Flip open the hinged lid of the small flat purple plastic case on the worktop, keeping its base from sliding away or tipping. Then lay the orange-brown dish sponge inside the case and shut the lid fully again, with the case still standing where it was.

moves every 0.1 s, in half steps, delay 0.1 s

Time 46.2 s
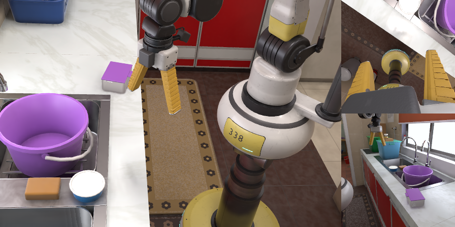C538 R504656454500600500423500564111e589554513

hold
R497510527500506500500
R491524565499516503500
R488534593498524505500
R487536602499526504500
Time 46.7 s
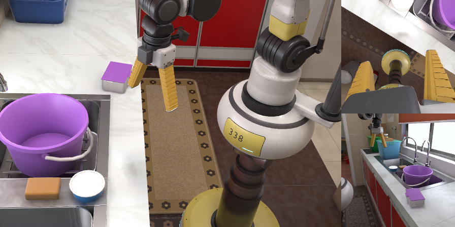C538 R502660466499600499430500571111e591553515

R485536603499526504500
R485536601499526504500
R487536602501526504500
R487538602501526504500
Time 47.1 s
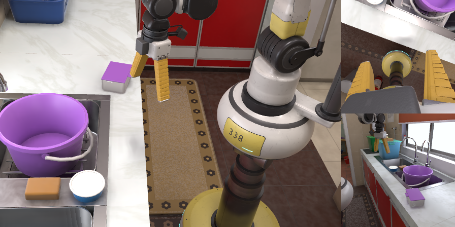C538 R500668487496600498445499583111e593553518

R485538603501526504500
R485536601501526504500
R485536603501526504500
R487536600501526504500
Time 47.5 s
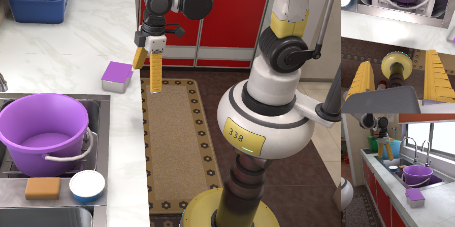C538 R497676508493600498461499592111e590553519

R485538603502526506500
R484538603502526506500
R485536603501526504500
R485536603501526504500
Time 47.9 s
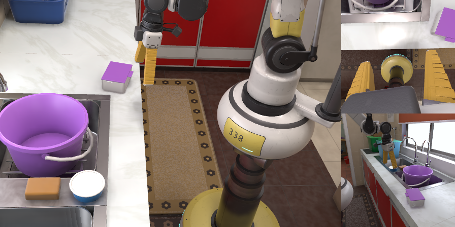C538 R494683529490599498479499598111e583554522

R486536605501526504500
R485536603501526504500
R485536601501526504500
R484538603501526504500
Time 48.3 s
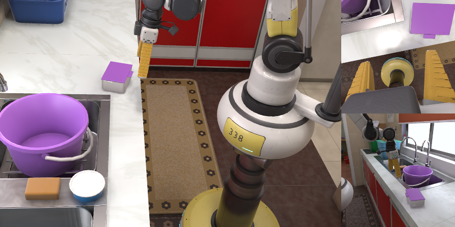C538 R492691551487599499497500600111e573557529

R484538605501526504500
R485536603501526502500
R489528576503520501500
R494514536
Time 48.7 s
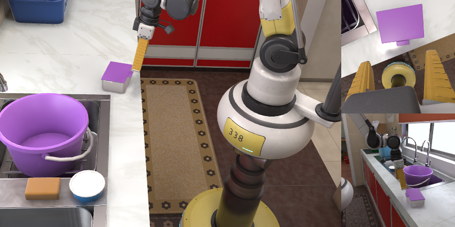C538 R489699571485599501515501599111e564562538

R498502507
hold
R498500501500500500462
R494520500500500506500
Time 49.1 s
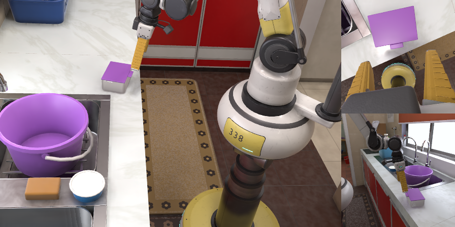C538 R489699572485599502515500599111e563562538

R490550501503500516460
R485568501505500520500
R484566502502500516460
R484554502501500510477
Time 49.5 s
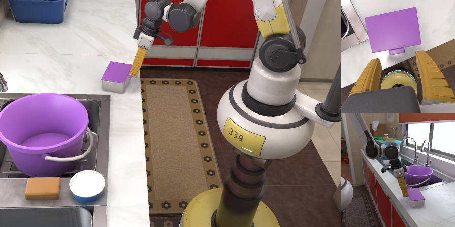C538 R486711572473596504515500599062e554568544

R486542503
R490528501
R496514499
hold
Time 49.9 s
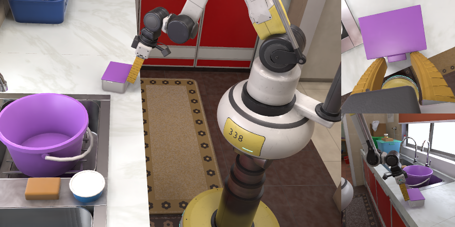C538 R484718572471596505515500599055e548573546

R502500499498500501481
hold
R500500500500500500500
hold
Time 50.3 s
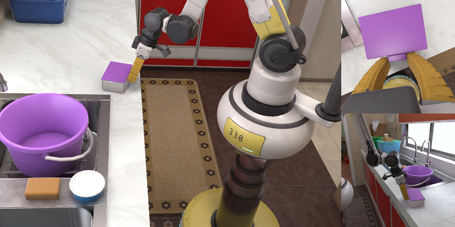C538 R484718572471596504515500599038e548573547

hold
hold
R498486501497500484500
R498474501495500468500
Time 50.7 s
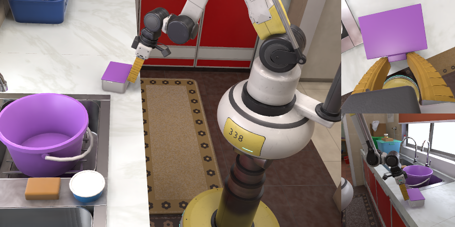C538 R484717572475597504515500599038e548572546

R498466501495500462500
R496466501495500462500
R494466502495500462500
R490468501495500462500
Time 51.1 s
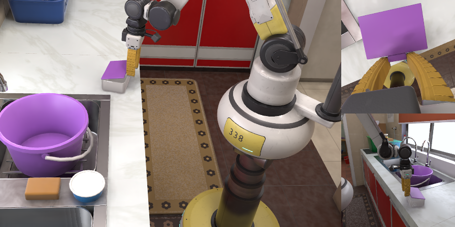C538 R483709572503600499515500599038e547572543

R488468502495500462500
R488470502494500464514
R492482501496500478500
hold
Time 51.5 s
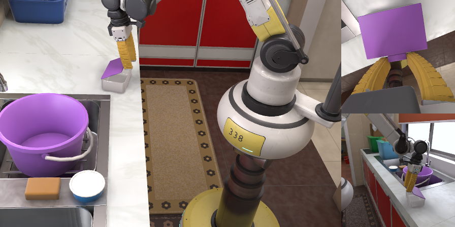C538 R481703573527596496516500599038e541577544

R500500500
R500500500
hold
hold
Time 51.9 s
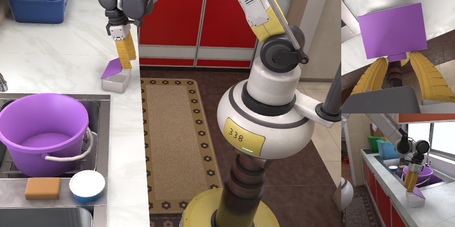C538 R481703573527596496516500599053e541577544

hold
R506508500502500516500
R513516500504500530500
R508522499505500538500
R494530500506500540500
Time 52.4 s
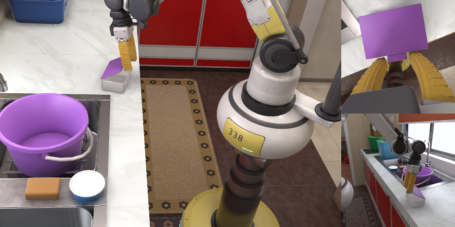C538 R483705573513599498515500599053e547572543

R486532503506500540500
R488522502506500540500
R484494503507500538500
R475466502507500538500
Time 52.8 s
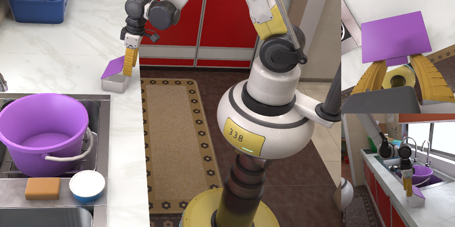C538 R480711573485599502515500599053e551570543

R469454502505500538500
R466454506504500537500
R452458508506500534500
R442462510506500528500
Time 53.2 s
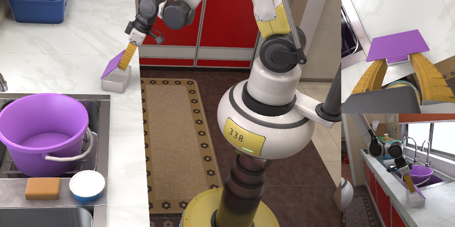C538 R473702574459591506515500599053e558565541

R431472510502500516500
R423486510500500506500
R417504512
R423516510
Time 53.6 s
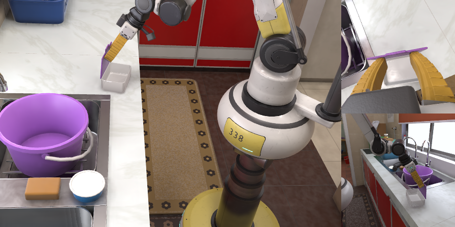C538 R458697576451587508515500599053e553568542

R451514507
hold
hold
hold
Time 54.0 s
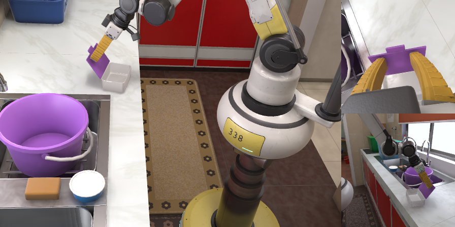C538 R450699577451587508515500599053e549571543

R531474485500498500504
R556450465500494500509
R547458430500494500500
R512486402500494500514
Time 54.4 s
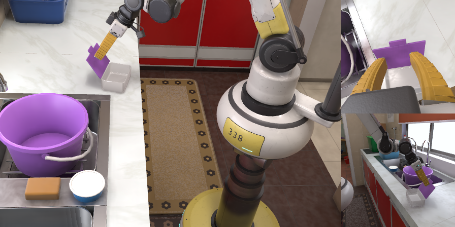C538 R457692572451587507513500599057e558564538

R486504388
R487504386499496498504
R492502386499494498500
R487502386497494499504
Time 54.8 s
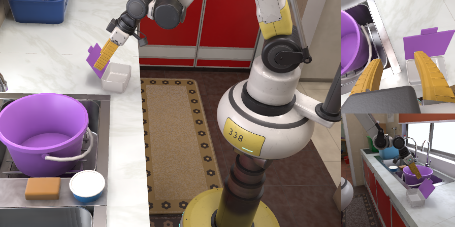C538 R456692549451587506510499599072e558563529

R486504388497494499500
R489502385498494501504
R490502387498494501500
R487504386497494499500
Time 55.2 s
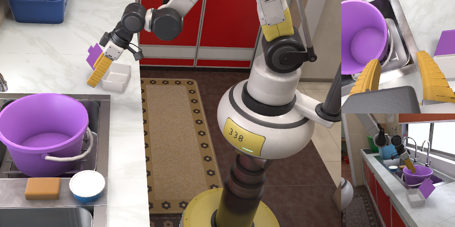C538 R453693525451587504506499600081e556563520

R488504388499494498500
R488502388499494498505
R488500388498494501500
R487500386498492501500
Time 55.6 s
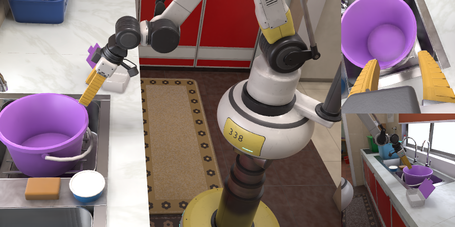C538 R451693501452588502503499600086e554565511

R488500388
R488500388497494499500
R490500387497494499500
R489502385497494499503
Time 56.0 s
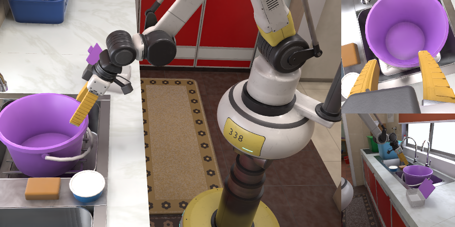C538 R448693478452588500499499600086e552568502

R489502385497494499500
R488504388500494500500
R488508390500494500500
R488516390498494501500
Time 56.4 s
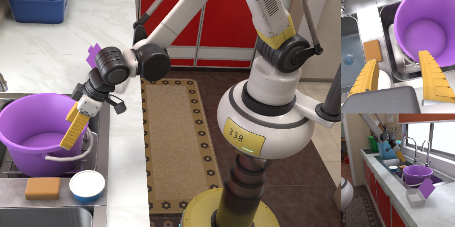C538 R446694454453588499495499600090e549573492

R489534402497494499500
R491546427497494499500
R495534457
R499512485
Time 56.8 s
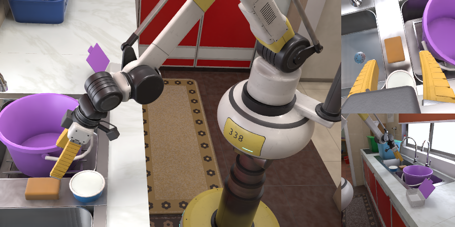C538 R443701435453588496492500600090e544581484

hold
hold
hold
hold
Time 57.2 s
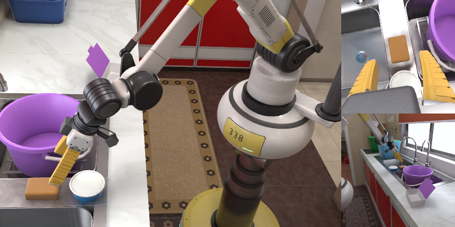C538 R443702435453588496491500600090e544581484

R494532502500500500492
R485564501500500500486
R483578500
R487568500
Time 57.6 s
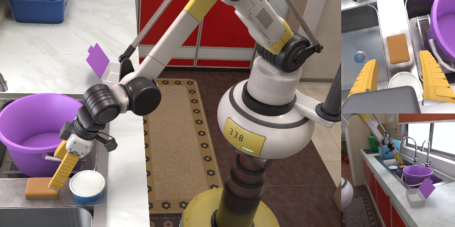C538 R441710435453588496491500600082e538588481

R492556501
R493544498
R496526499
hold
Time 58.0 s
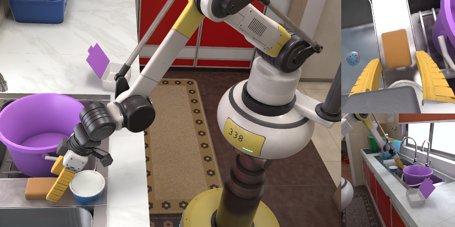C538 R440722435453588496491500600076e534594479

hold
R500500500500500500464
hold
hold
hold
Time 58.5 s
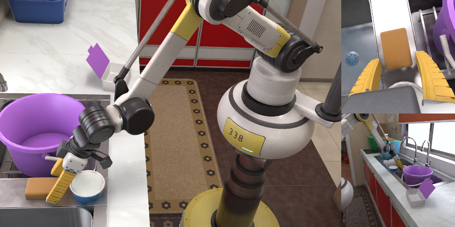C538 R440722435453588496491500600076e534594479

hold
hold
hold
hold
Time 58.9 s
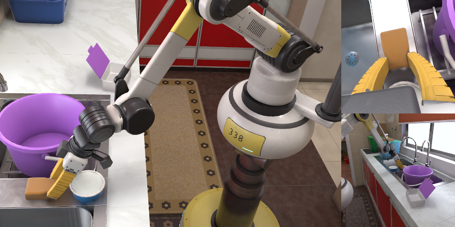C538 R440722435453588496491500600043e534594479

R500460500
R500418500
R503396501
R500406500
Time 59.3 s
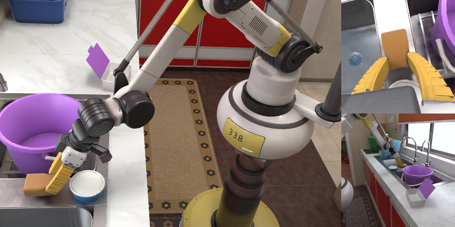C538 R440711435454588496491500600042e539586482

R497442499
hold
hold
hold
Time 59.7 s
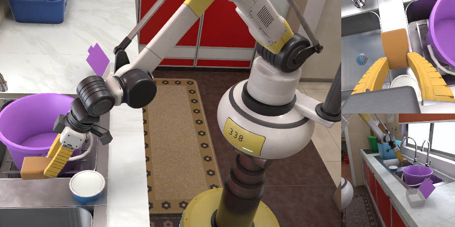C538 R440700435454588496491500600042e542582484

hold
R510476539505488496500
R519454576510478492500
R525446599509474490500
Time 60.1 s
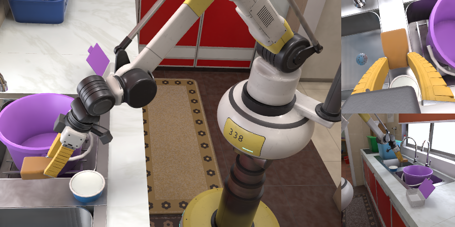C538 R441698439455589495486498599042e545577489

R527454601511472488500
R526470603511472488500
R525482606511474490500
R525492608511474490500
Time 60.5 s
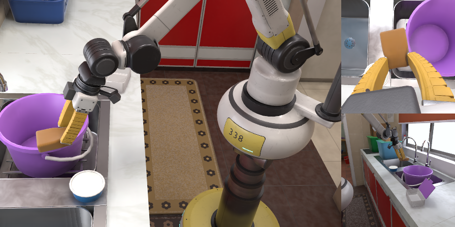C538 R446689461464593493466493594042e551568501

R525498608513474489500
R527502607512474487500
R528502609511474488500
R526500610511476490500
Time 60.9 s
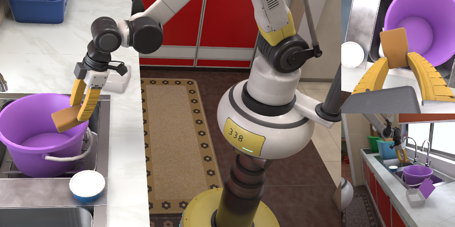C538 R452689484472596494448490585042e554565510

R526500610513474489500
R526500610513474489500
R526502610513474489500
R527502611513474489500
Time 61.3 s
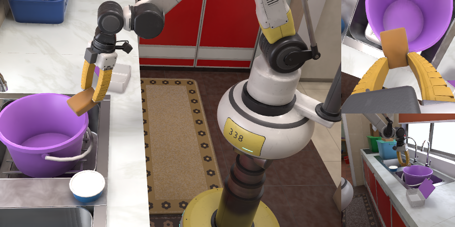C538 R458688507480598497432489572042e557563517

R527500611512474487500
R527500611512474487500
R526500610513474489500
R526500610513474489500
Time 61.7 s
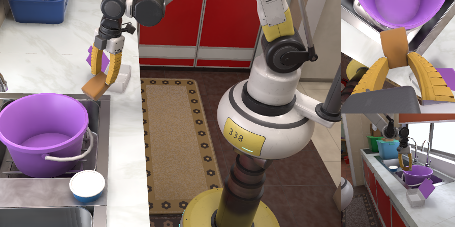C538 R464689530489599501418490557042e557563524

R526502610513474489500
R526504610513474489500
R525506608513474489500
R527510611513474489500
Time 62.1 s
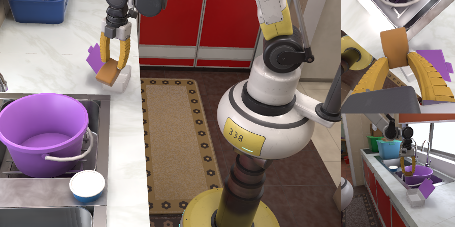C538 R470689553495600507408493539042e557563531

R521516607513474489500
R502524595513474489500
R482530574513474489500
R480522545510484492500
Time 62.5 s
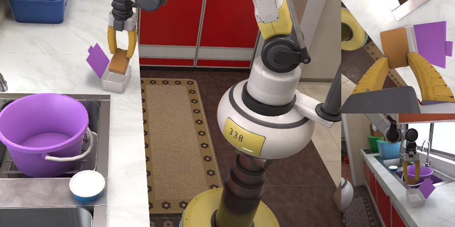C538 R473693574501599514402498520042e552568537

R491508516505494496500
R500500500
hold
hold
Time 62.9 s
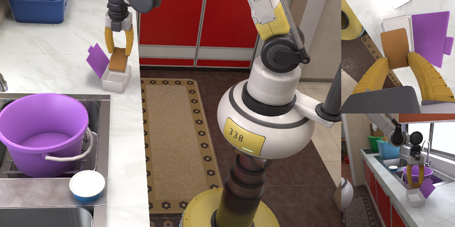C538 R471695578503599517401500515042e550569538

hold
hold
R500532500
R500562500
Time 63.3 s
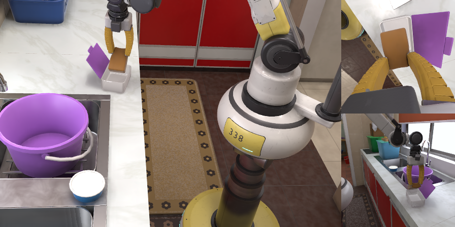C538 R471695578503599517401500515042e548570539

R500572500
R500562500
R500550500
R500538500500500500524
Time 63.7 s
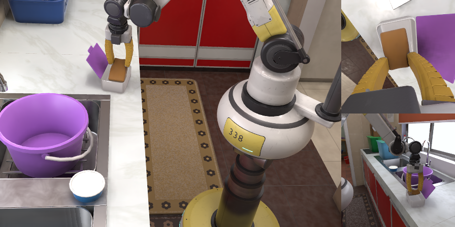C538 R471710578502598517401500515042e541577541

R500522500
hold
hold
hold
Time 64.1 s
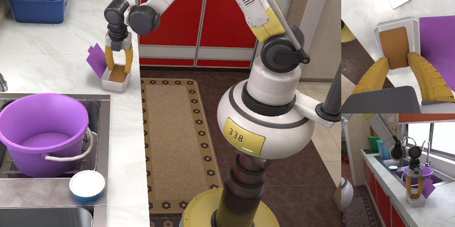C538 R471714578502598517401500515052e539578542

hold
hold
hold
hold
R485462495494498508500
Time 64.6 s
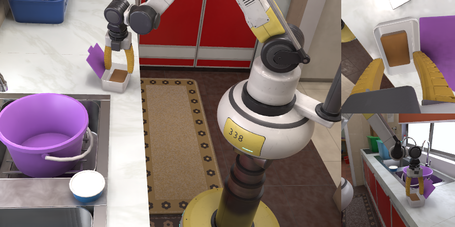C538 R471714578502598517401500515067e539578542

R469426490490498519500
R456412490488498526500
R446420496487498528500
R429434504487498528500
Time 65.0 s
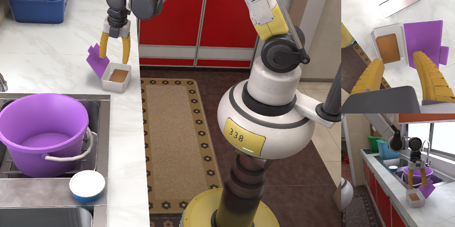C538 R462697576487599509402486514067e549570540

R425456510489498523500
R431500508493500515500
R445540507
R466562506
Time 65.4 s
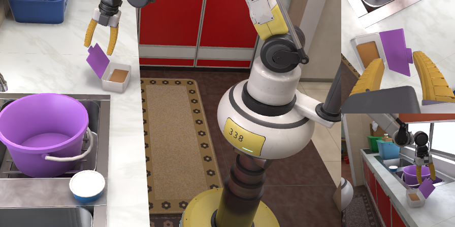C538 R449696578477597504404477515067e545573542

R488558502
R518522496
R546484492
R562468491
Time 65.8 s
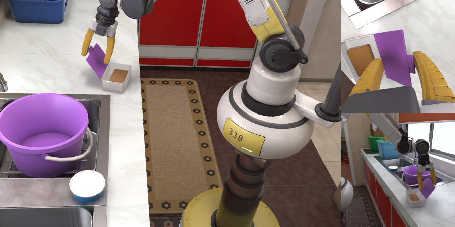C538 R451701577476597504404476515067e544574543

R567474491
R567486491
R571494490
R571504490
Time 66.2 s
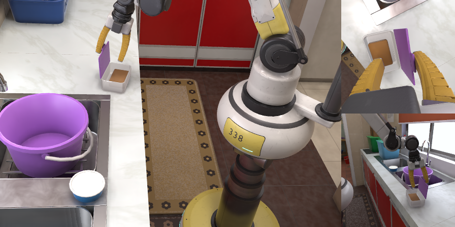C538 R466698575476597504404475515067e554567541

R569516490
R562530491
R556540491
R546550492
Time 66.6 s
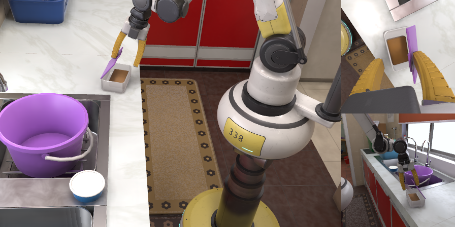C538 R479703573475597504404475515067e557566541

R537558496
R521554499
R510548499
R504538499
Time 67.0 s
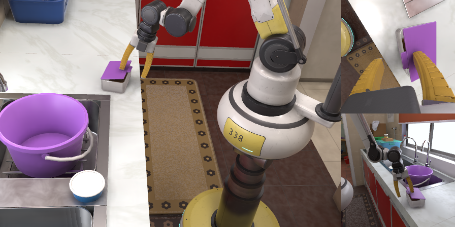C538 R484715572476597504404475515067e550571545

R502530499
R502524499
R500518500
hold
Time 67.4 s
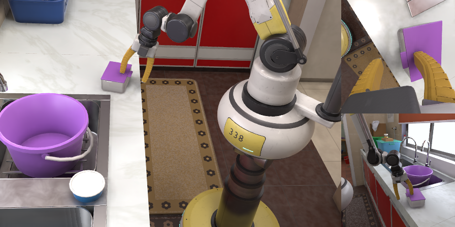C538 R484717572473596504405473515069e548572546

hold
R504480499499500492508
R510444499499500492519
R524414496
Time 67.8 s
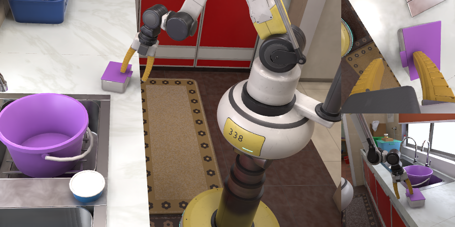C538 R485712572476597504404476515067e553569544

R545402495500500500540
R555402493500500500536
R554408491
R536442494
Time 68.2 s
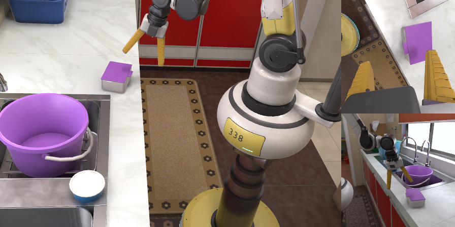C538 R495692571477597504404476515111e575557534

hold
hold
hold
hold
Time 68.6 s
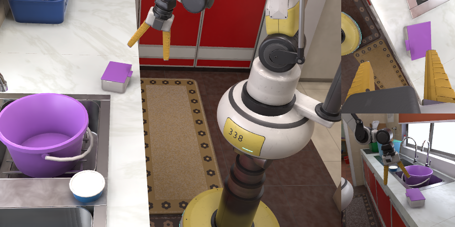C538 R497689570476597504404476515111e579556532

hold
hold
hold
hold
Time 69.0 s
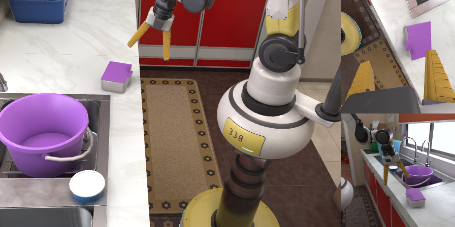C538 R497689570476597504404476515111e579556532

hold
hold
hold
hold
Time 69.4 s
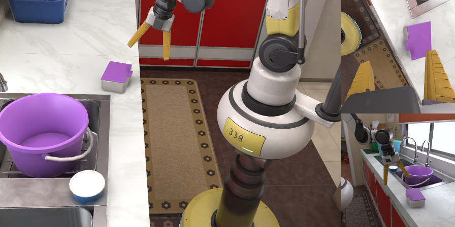C538 R497689570476597504404476515111e579556532

hold
hold
hold
hold
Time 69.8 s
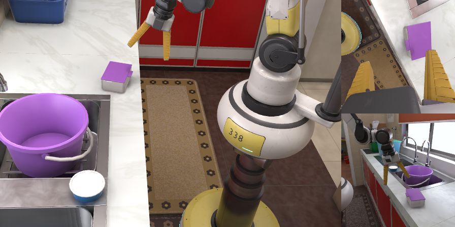C538 R497689570476597504404476515111e579556532

done
